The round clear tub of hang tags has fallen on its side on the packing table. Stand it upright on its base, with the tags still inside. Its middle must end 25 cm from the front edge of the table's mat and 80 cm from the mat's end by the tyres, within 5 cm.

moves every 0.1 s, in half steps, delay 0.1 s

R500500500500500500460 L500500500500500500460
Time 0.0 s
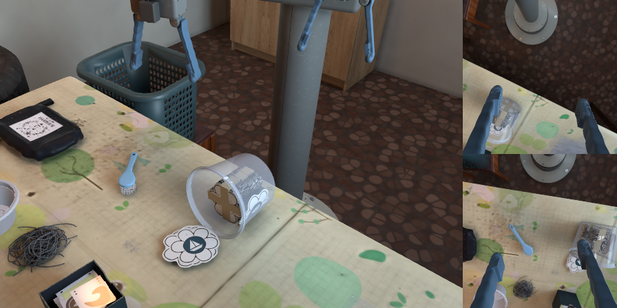C538 R464604455500600500593500462124e418551524 L552595459500600500593500463124e633543444

R501500498500498500460 L504504497504494505460
R502500497500494500460 L510510494511482513460
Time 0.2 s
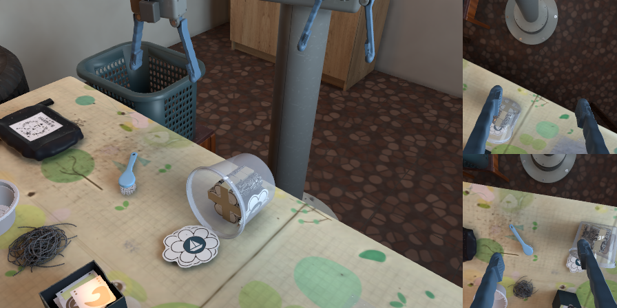C538 R464604455500600500593500463124e418551524 L552595459499600500593501463119e634543444

R504502493498490499500 L517520489521468523460
R505504491498486499460 L522526480528456532460
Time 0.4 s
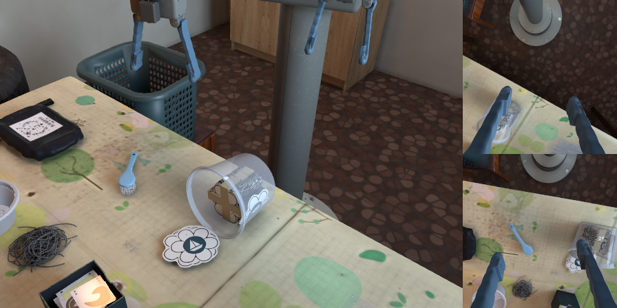C538 R464604454500600500594500465101e418551524 L553596458494600505595508471084e639547445

R505506491498484499460 L525530475532450536460
R505506491498482499460 L526532469533446539460
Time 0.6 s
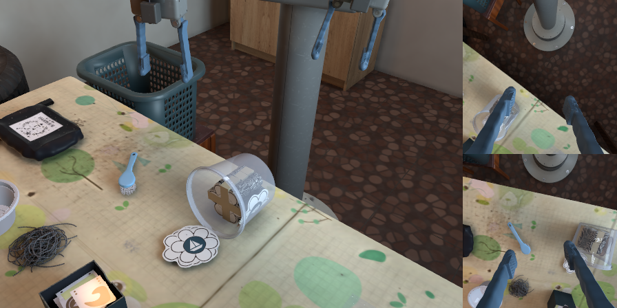C538 R464605454501600499595499469066e419552523 L555599456482598513597520486063e648554450

R505508491498482499500 L525534463533444539479
R505508491498484499500 L523534463532444541500
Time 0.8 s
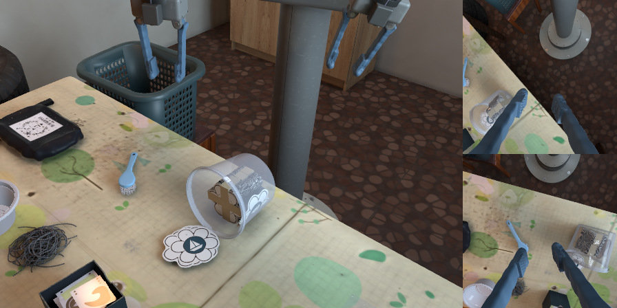C538 R465605453501600499597499475042e419553523 L557601454469593518595531504042e658559456

R505510491500484500500 L521534462534446542500
R505510491500484500500 L519532465534448542500
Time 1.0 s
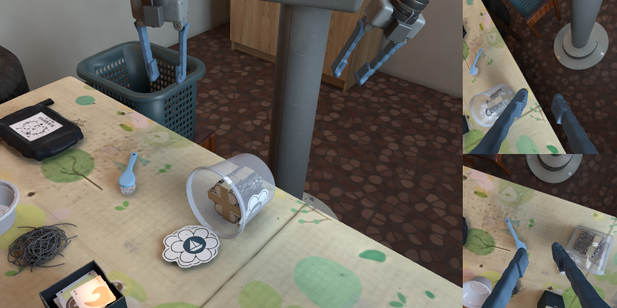C538 R465606452501600498598498479042e419554522 L559604450455587521589541522042e666563463

R505510491498484499500 L518530467535448545500
R505510491498484499500 L515526469535448545500
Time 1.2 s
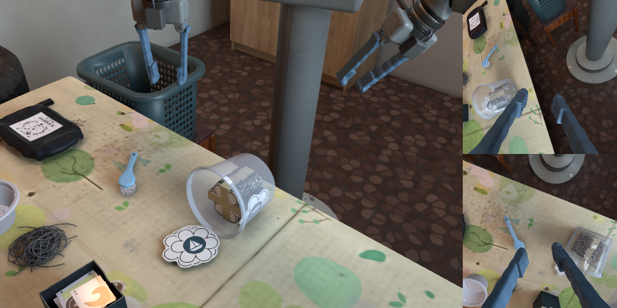C538 R466607451502600498599498484042e420555522 L561607448442578522579548539042e673564470

R505510491499484497500 L512524470535446545500
R506512490498482499500 L510522466536446543500
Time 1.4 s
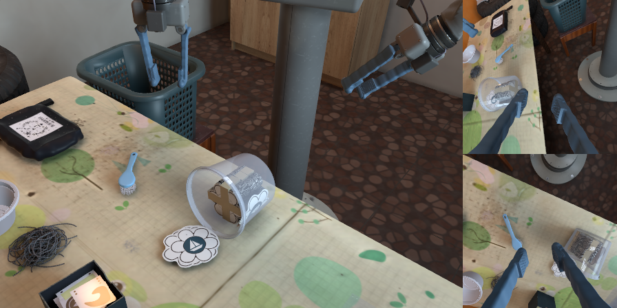C538 R466608451502600498599497488042e420556521 L562609445429567520565552555042e679564477

R506514490498482499500 L506524464535444540500
R506514490498482499500 L501524462534442537500
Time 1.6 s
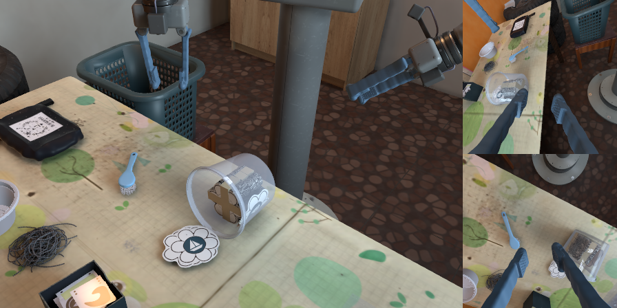C538 R467609450503600498600497494042e421558521 L562611443419556515549552570042e682562481

R506512490498484499500 L495526456534440533500
R505514491498484499500 L488528452536438529500
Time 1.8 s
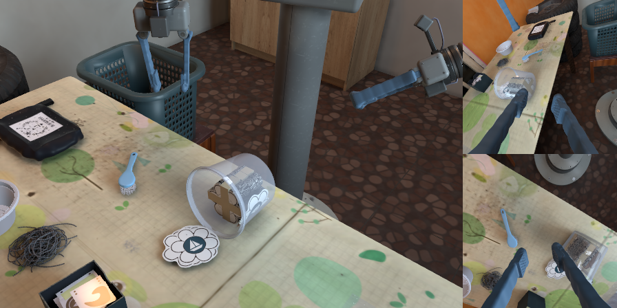C538 R467610449503600497600497499042e421559520 L562613439412547506531548582042e684562484

R505516491498482499500 L482530451537438525500
R503516490498482499500 L475532450537436523500
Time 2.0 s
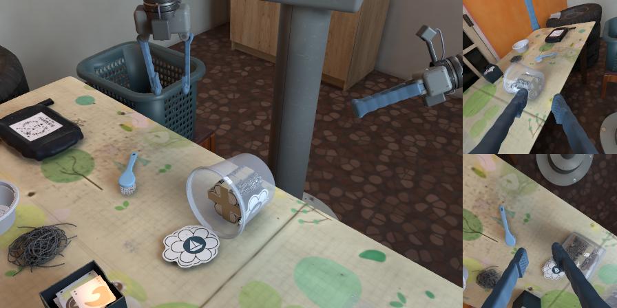C538 R468611448504600497600496504042e422561520 L560615435408540494512541591042e684563485

R504516489498482499500 L470530451538436521500
R506516490499482497500 L466526454538436521500
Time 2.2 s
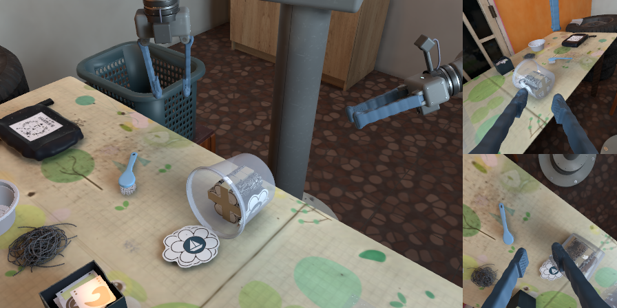C538 R468613447504600497599496509042e422562520 L558618431408536482493530595042e684565485

R506516490498482499500e510526494 L464520457538438521500
R505516491498482499500 L463518459540438522500e477548480
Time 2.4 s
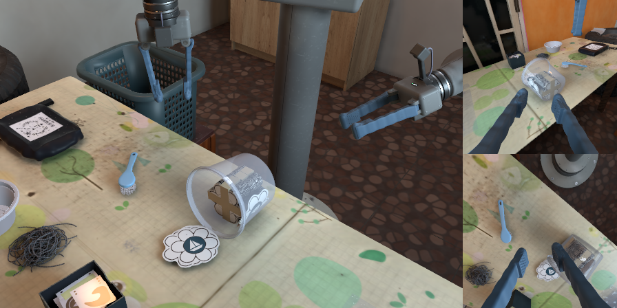C538 R468614446505600497599495515042e423564519 L556620427411533469474518595042e682569484

R505518491498482499500 L463514459540438522500e470554476
R505518491498482499500 L465514460541438521500
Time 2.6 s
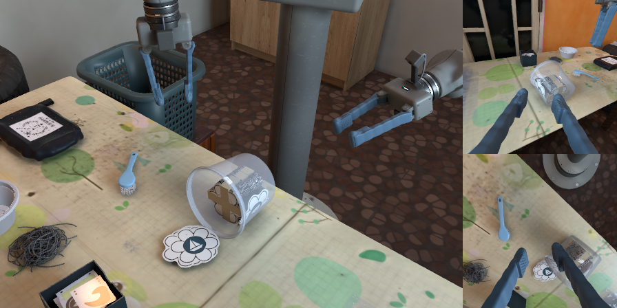C538 R469615446505600497598495520042e424566519 L553622423415531457456505590042e680573482

R506520490498482499500 L467512461540438518500
R506520490498482499500 L467510461542438514500
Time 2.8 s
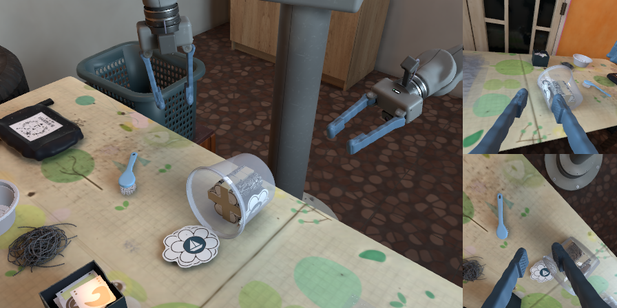C538 R469617445506600497597495524042e424567518 L551623420420532449445495583042e679575481

R506520490498482499500 L467508461544438511500
R505520491498482499500 L464508462546440507500
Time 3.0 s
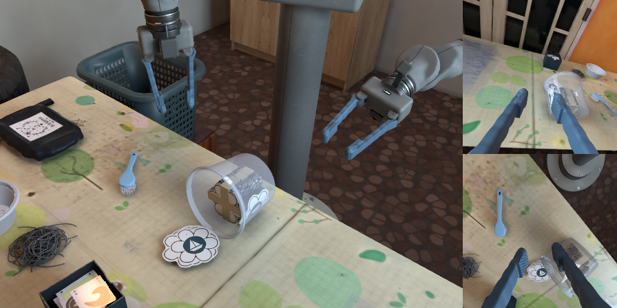C538 R470619444507600497595495530042e425569518 L548624416431537438428479567042e672583476

R505520491498482499500 L463506463548442504500
R506518490498482499500 L462504465550442500500
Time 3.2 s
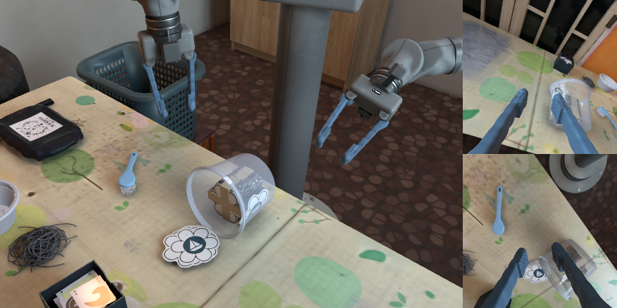C538 R470620443507600497593495535042e426571517 L545625413442545433419469550042e665588471

R506520490498482499500 L461502467552444497500
R506520490498484499500 L461500467555446496500
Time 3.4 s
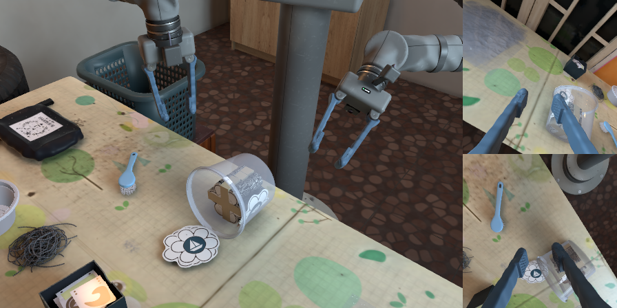C538 R471622442508600497591494540042e427573517 L542625410453556432412463531042e655593466

R505520491497484498500 L458500468556448494500
R505520491497484498500 L458500468558450495500
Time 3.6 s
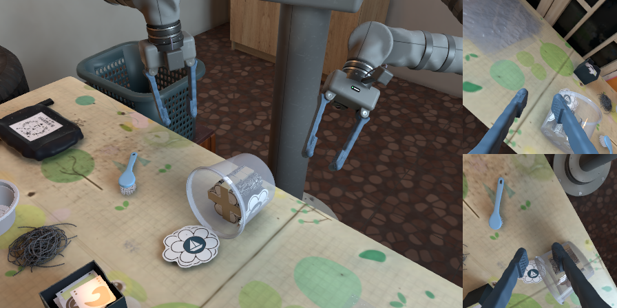C538 R471623442508600497590494543042e427573517 L540626407461564434409461516042e650594463

R505522491498484499500 L457504469558450495500
R503520490498484499500 L459506470558450494500
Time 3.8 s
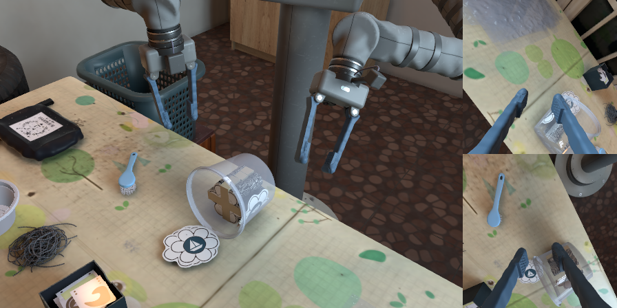C538 R471626441509600496587494549042e428576516 L535626404473578443408462491042e633595455

R505520491498482499500 L461510471558452494500
R505522491498482499500 L463514472558452494500
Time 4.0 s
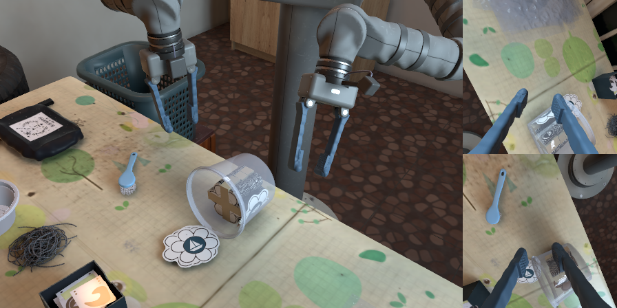C538 R472627440509600496585494553042e429577516 L532627401482587454410466471042e622592450

R505522491498484499500 L465518472558450495500
R505522491498484499500 L467520473557450497500
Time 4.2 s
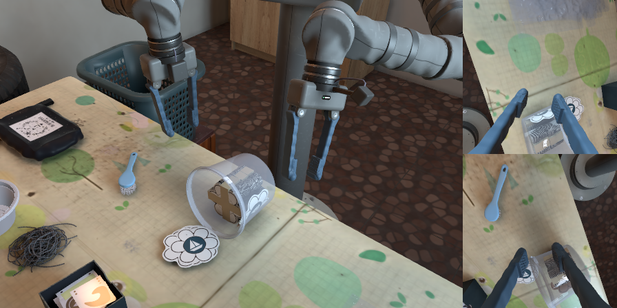C538 R472629439510599497582494557042e430579516 L529629399489594468415474454042e612588447

R505522491498484499500 L468522475557448497500
R505522491498482499500 L470524479556448499500
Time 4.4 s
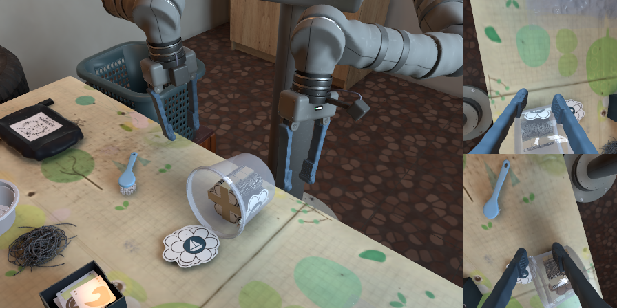C538 R473631439510599497579494561042e431580515 L526630397494598483423484438042e603584445

R505520491498484499500 L473524487551452499500
R504518493498486499500 L477522496544458499500
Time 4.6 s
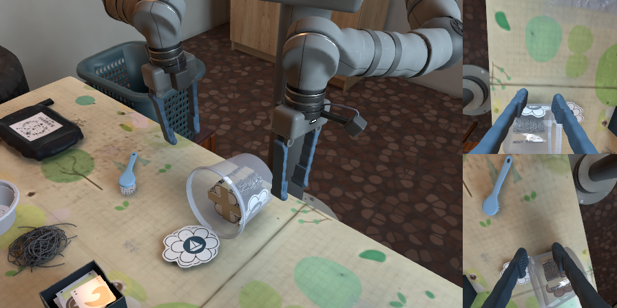C538 R473633438511599497576494565042e432581515 L524632395496600498433496426042e593580445

R503514495498490499500 L486516501530470500500
L492510502
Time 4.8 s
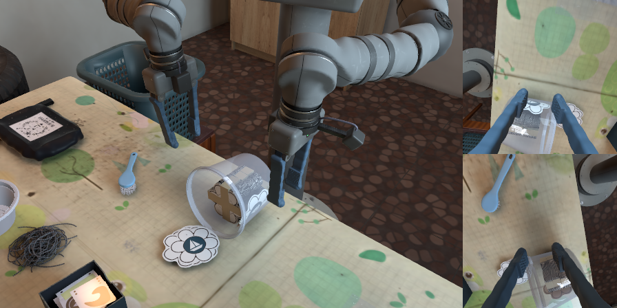C538 R473634437511599497574494568042e433582515 L522634395496600509441505419042e587578445

hold
hold
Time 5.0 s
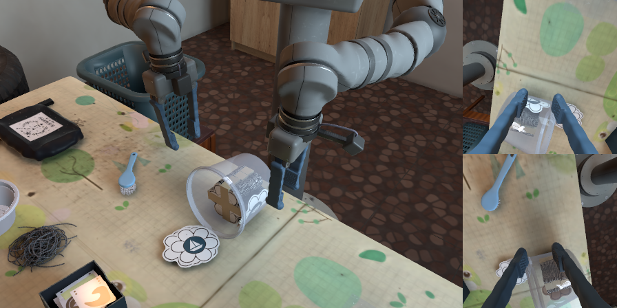C538 R473635437511599497573494568042e433583515 L522634395495599511443506418042e586577445

hold
L501502498500500500500
hold
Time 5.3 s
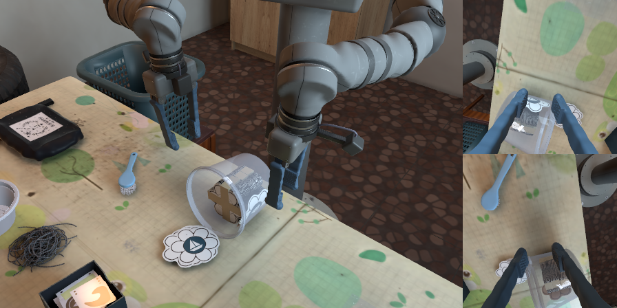C538 R473634437511599497573494568042e433583515 L522634395495599511443506418042e586577445

L500500500
R501506498 L500504500
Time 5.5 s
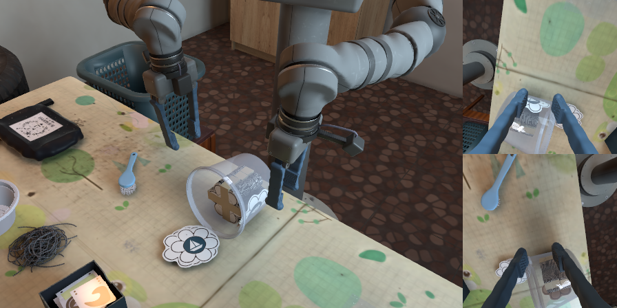C538 R473634437511599497573494568042e433583515 L522635395495599511443506418042e586577445

R505524498500502500500e510522503 L501524503
R510550499 L500550504
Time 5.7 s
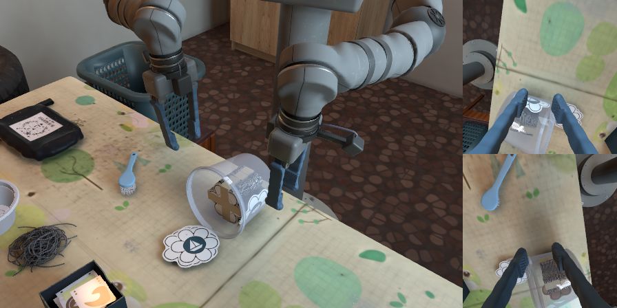C538 R474636437511599497573494568042e434584515 L522636395495599511443506418042e586578445

R518580496500502500500 L498580508500502500500
R525602491500502500500 L491600511500504500500
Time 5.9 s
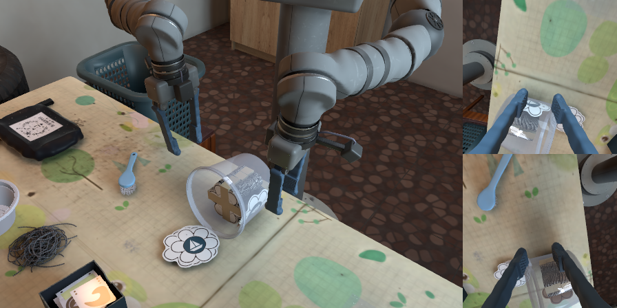C538 R475641437511599497573494568042e436588515 L522641396495599511443506418042e585581446

R532606484 L484606521
R539596476 L474596527
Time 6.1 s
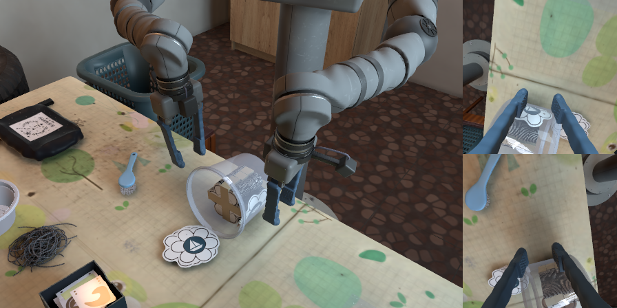C538 R477648436512599497574493567042e437590515 L521648397495599511442507419042e584583447

R539568471 L467568530
R537542470 L467542530
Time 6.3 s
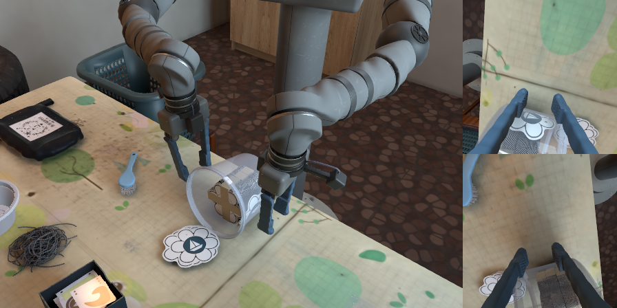C538 R480656434512599497574493567042e441594514 L519656399495599512442507419042e582586449

R531520474 L470520525
R525508480 L476508523
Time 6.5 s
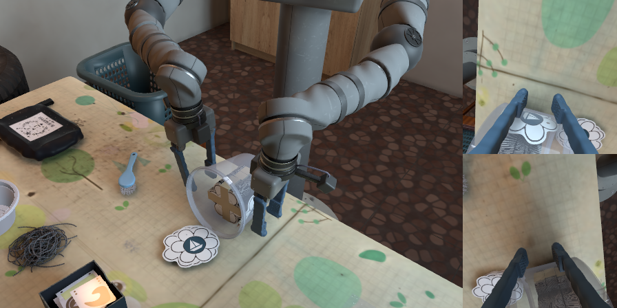C538 R484660431512599497574493567042e447596511 L515660402495599511442506419042e580589451

R520502481 L480502519
R520500484498502499500 L480500519
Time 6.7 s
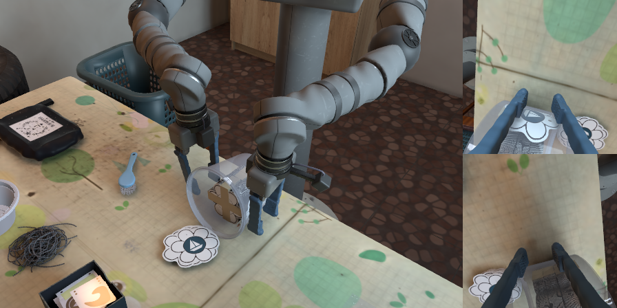C538 R484660430511599497574494567042e448596510 L515660403496599510442506419042e579589451

R521496487 L480498519
R521492491 L480494519
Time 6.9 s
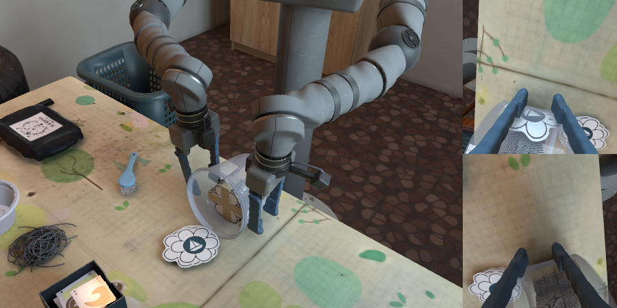C538 R484660429510599498573494568042e449596509 L515660403497599510441506419042e580589451

R522480494 L482482520
R523468497 L486472522
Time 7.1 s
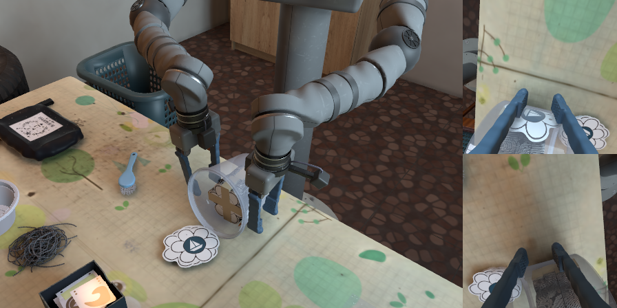C538 R485660430510599498573494568042e449596509 L515659404497599510442506419042e580589451

R521458496 L485462519
R521458496 L484464516
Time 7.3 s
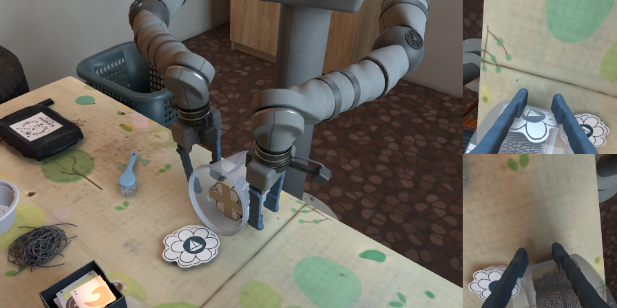C538 R485657430510599497573495568042e448595509 L515656404497600510441506419042e582589451

R517468494 L482474515
hold
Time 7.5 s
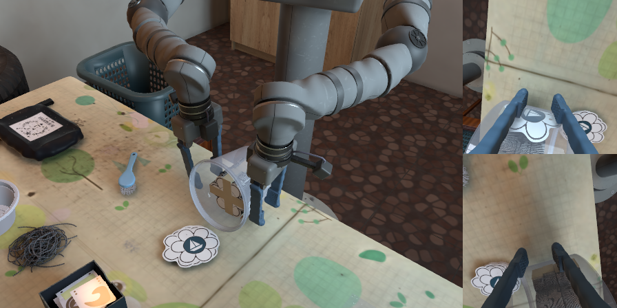C538 R485654430510599497573495568042e447593509 L515654404497600509441506419042e583588450

hold
hold
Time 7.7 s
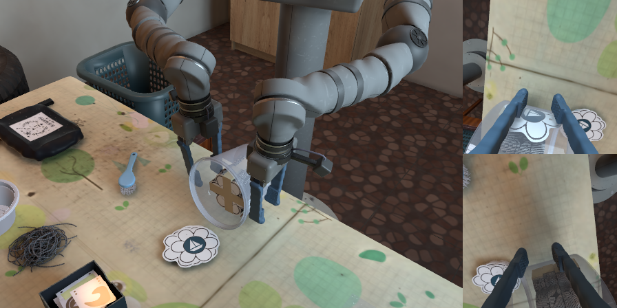C538 R485654430510599498573495568042e447593509 L515653404497599510441506419042e583588450

R517492491497504496500 L482496513
R510488485493502501500 L479492509498496508500
R504484477485498506500 L472488505492494514500
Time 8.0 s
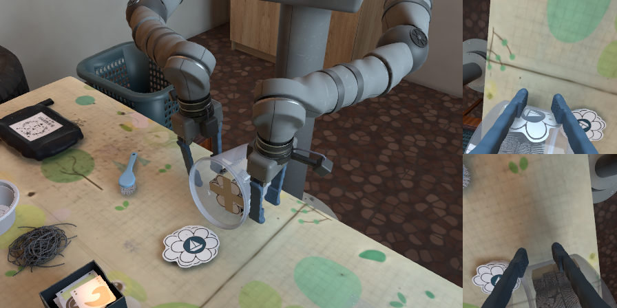C538 R485654430509600497573495568042e447593509 L515653404497600509441505419042e583588450

R495480468477496512500 L467484498483490523500
R489476462471494518500 L461480492476488528500
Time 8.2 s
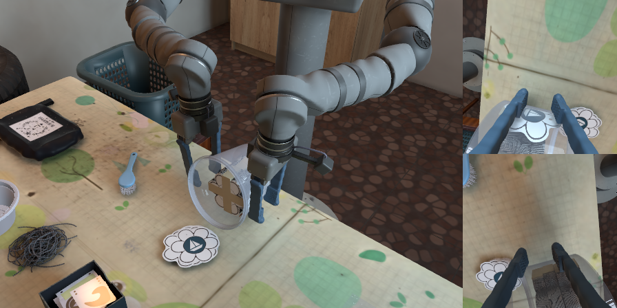C538 R484653428505600492572502570042e446593510 L514652403492600504443499418042e586590450

R485474457465492522500 L458478488469486531500
R482472454462490523500 L457476487468486533500
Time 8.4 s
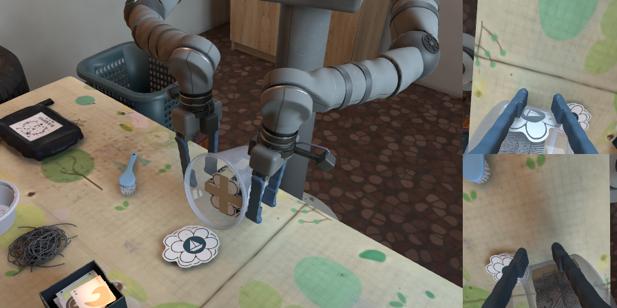C538 R481651425499599484569513571042e445593511 L512651401485599495446488417042e592592450

R481474453461488524500 L455476486466486532500
R483474452460488523500 L458476486466486532500
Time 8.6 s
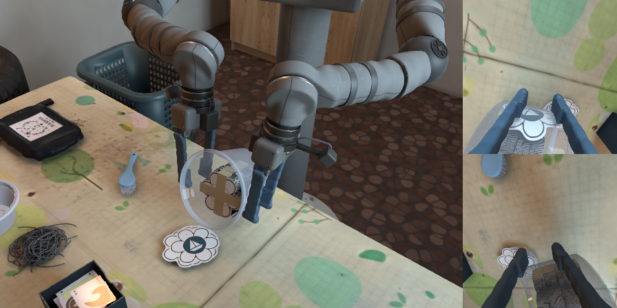C538 R478649422492596473565526572042e443594512 L510649399478596484451475417042e596595451

R485476453459488521500 L458478486466486532500
R485478453459488521500 L458478486464486532500
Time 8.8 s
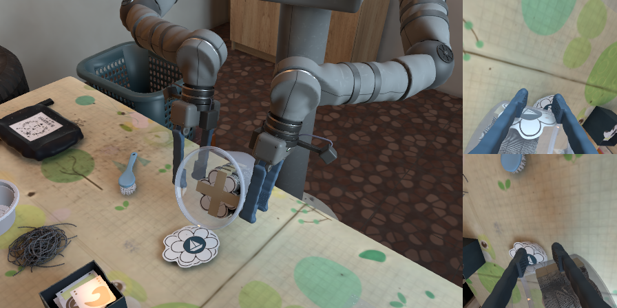C538 R475648418486592463559538571042e442595514 L508648396472592473456463418042e600598452

R487478454459488521500 L459480487465486531500
R487480454457488520500 L458482488463488530500
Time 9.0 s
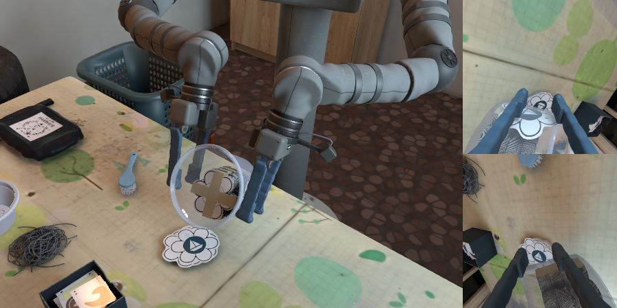C538 R473647416482588455555547569042e441595515 L507647395468588465461453421042e602599453

R489482455455486519500 L460482489463488530500
R489482455456486517500 L460482489461488529500
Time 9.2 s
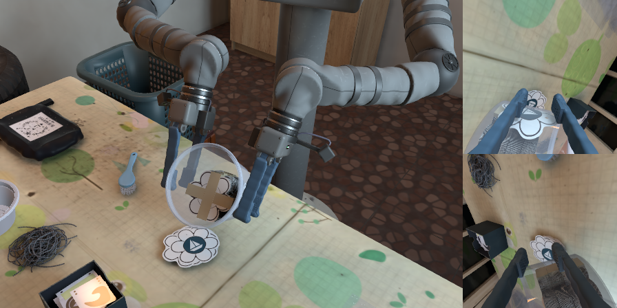C538 R470646411477579442547561564042e439597519 L504646392462579451469440427042e605604456

R490484456456486517500 L460484489462488527500
R491486458455486516500 L460486489460488526500
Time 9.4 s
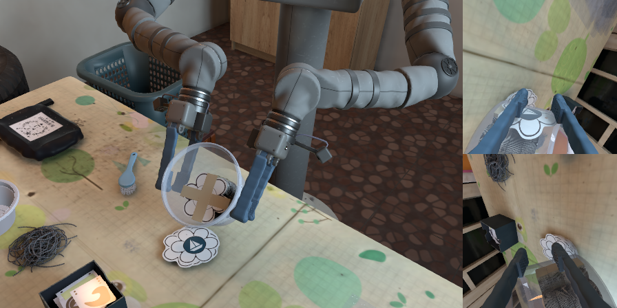C538 R467645408475570433541570558042e437598521 L503645390460570441476430433042e607607458

R491486458456484514500 L460488489460488526500
R493488459456484514500 L462488490459488525500
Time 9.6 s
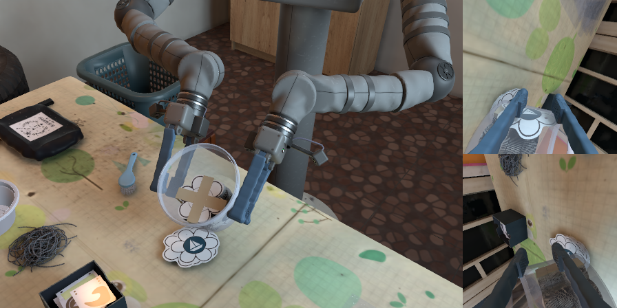C538 R465644405474562426536577553042e437599522 L501644388459563434481423439042e606609460

R493490459454484513500 L464490491459488525500
R496494461454484513500 L464494491458488522500e469542543
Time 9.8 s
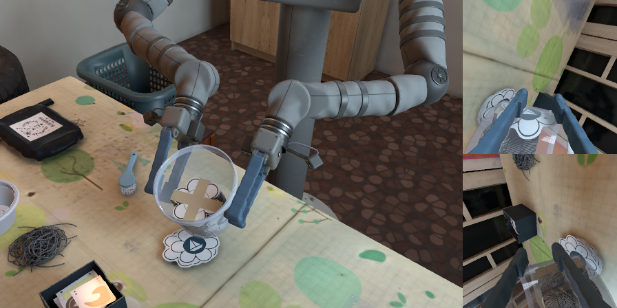C538 R463643401474549417528586542042e435601526 L499643386458549423489414451042e605615464

R495498463453484510500 L464498491458488522500
R497504464455484511500 L465504492459490521500
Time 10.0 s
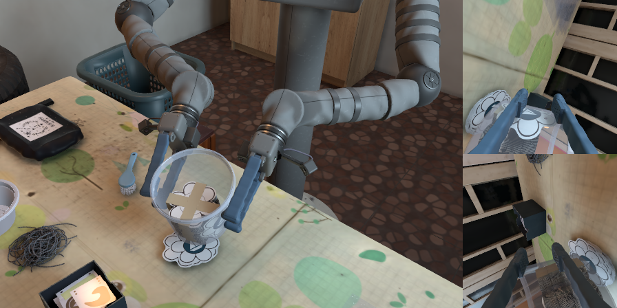C538 R460643398475536410522592532042e436604528 L497643384459537416495408462042e602618468

R500518470461484508500 L467516498465492517500
R507528479469486506500 L471526502472494514500
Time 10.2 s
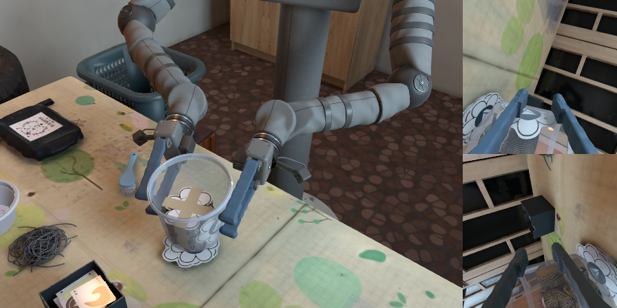C538 R458644396478525406517596521042e438607530 L496645383461525412500404472042e599621471

R514532487 L476530507
R520532493 L479530509
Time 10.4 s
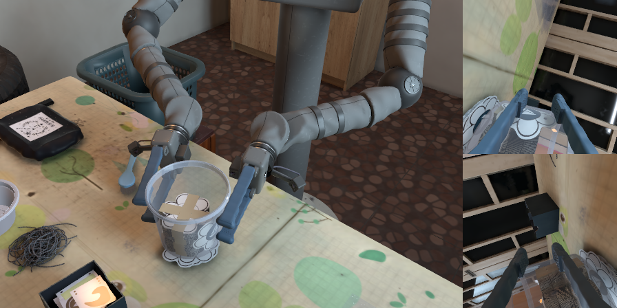C538 R458647395479519404515598517042e439609530 L495647382462520410502403478042e597622472

R521524496 L481522510
R523518497 L483516511
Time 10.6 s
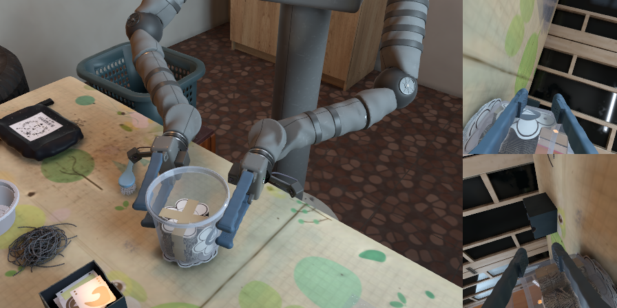C538 R457650395480517404513598515042e441611531 L495650382462517409503402480042e595623475

R521510496 L483508509
hold
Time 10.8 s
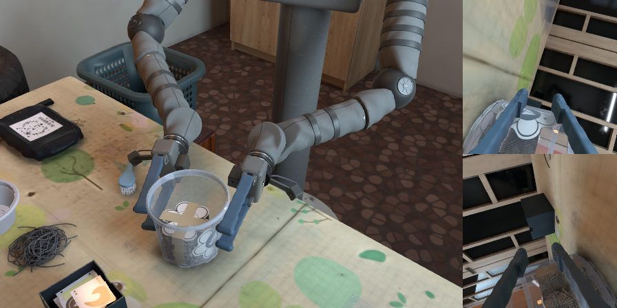C538 R457651395480517404513598515042e442612531 L495651383462517409503402480042e595623475

hold
R523500497
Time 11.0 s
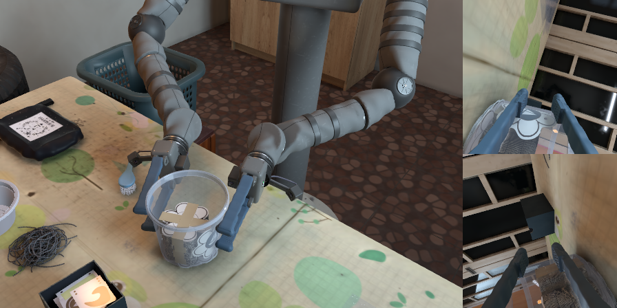C538 R457651394480517404513598515042e442612531 L495651383462517409503402480041e594623475

hold
L483498509
R517500498498496495505 L489498508502502505504
R506500501 L500498504
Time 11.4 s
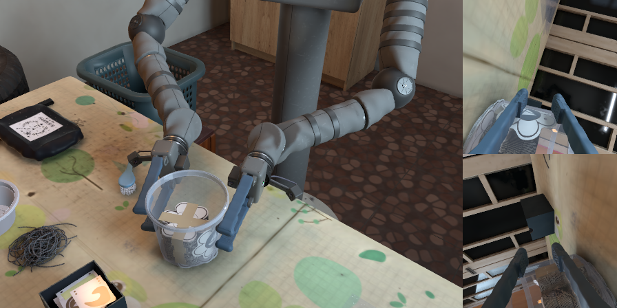C538 R457651394480517404513598515042e442612531 L495651383462517409503402480041e595623475

R492500507 L514500499
R475500511 L530500491501502503500
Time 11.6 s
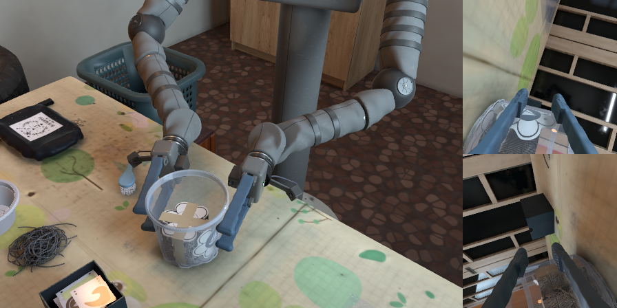C538 R457651395481517403514598514046e441612531 L495651383462517409504402480045e596623475

R462492527e464488528 L549492498
R454474550e444480547 L565476515
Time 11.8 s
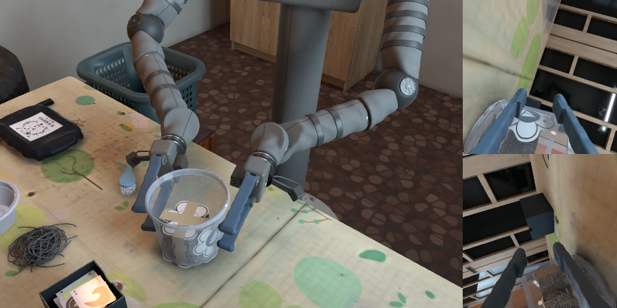C538 R455651396482517403515598514047e439611533 L498651382461517409505402480045e599624475

R466456573500500500540e434476566 L567458544500500500540e591508509
R484444590500500500540e432476577 L562442566499500502540e591510517
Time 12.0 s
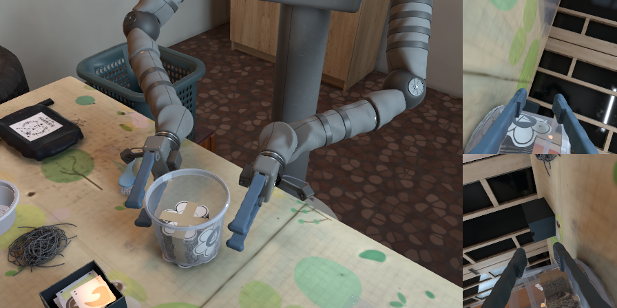C538 R451649400482517403515598514052e434609538 L503649384461517410505402479051e607624475

R505434599498500499540e437476580 L553434582499500502540
R514428602498500499538 L545428592499500502538
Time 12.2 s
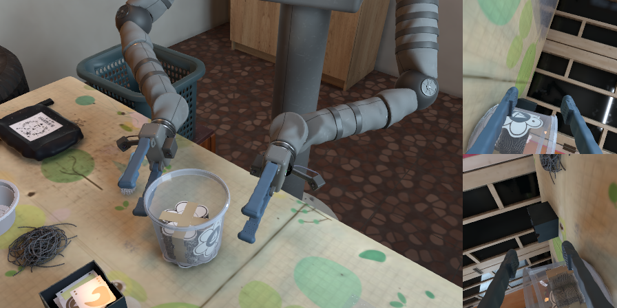C538 R451644408482517403515598515087e428607545 L508644390461517410505402479085e614625477

R521432594 L537432589
R522442581 L530440578
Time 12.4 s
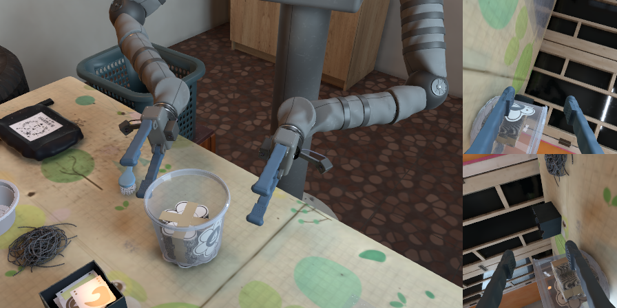C538 R452638416482517403516598514087e424605552 L512638398460517410505402479085e620626480

R516456557 L519458556
R509476533 L510474531
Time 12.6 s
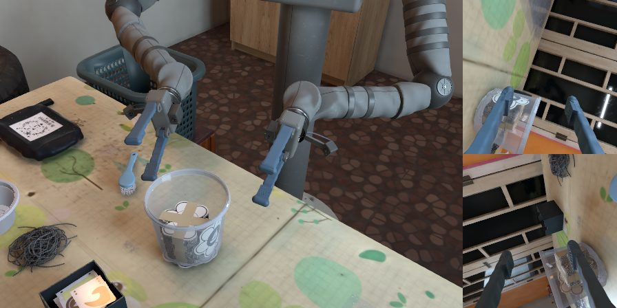C538 R454633423482517403516598514118e421604556 L515634404460517410505402479112e622627482

hold
hold
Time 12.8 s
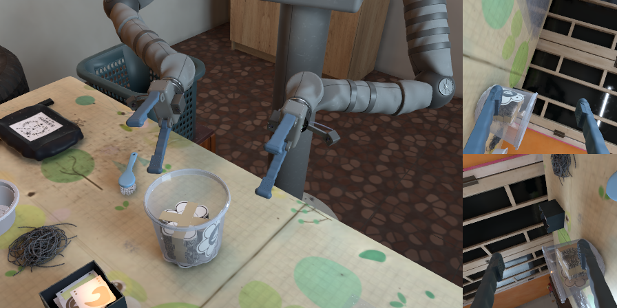C538 R454632426482517403516598514124e421604557 L515632407460517410505402479124e623628483

hold
L500500500
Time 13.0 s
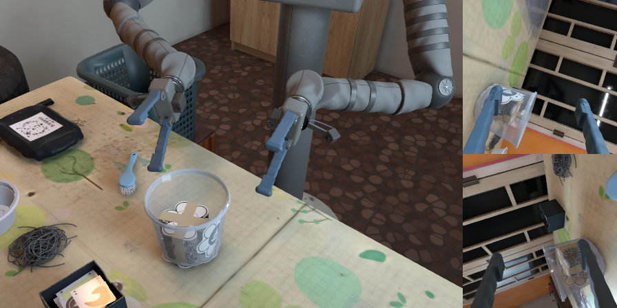C538 R454631426482517403516598514124e421604557 L515631407461517410505402480124e623628483

hold
hold
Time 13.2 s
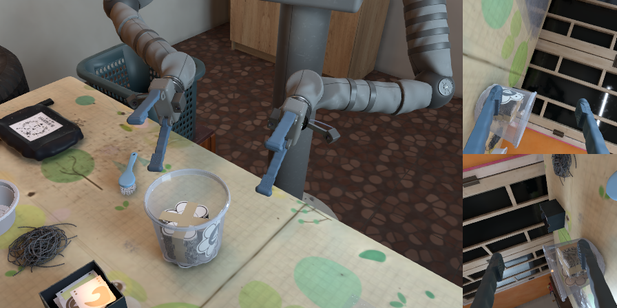C538 R454631426482517403516598514124e421604557 L515631407461517410505402480124e623628483

hold
hold
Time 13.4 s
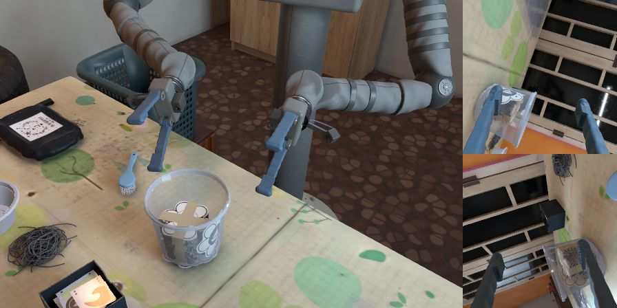C538 R454631426482517403516598514124e421604557 L515631407461517410505402480124e623628483

hold
hold
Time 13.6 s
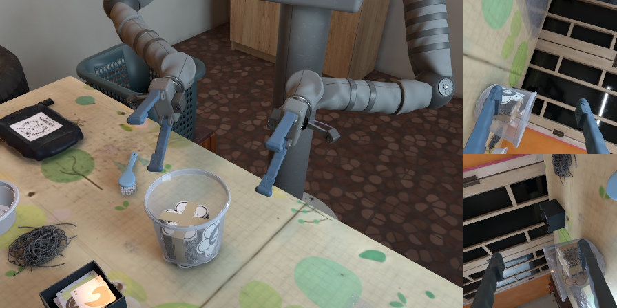C538 R454631426482517403516598514124e421604557 L515631407461517410505402480124e623628483

done
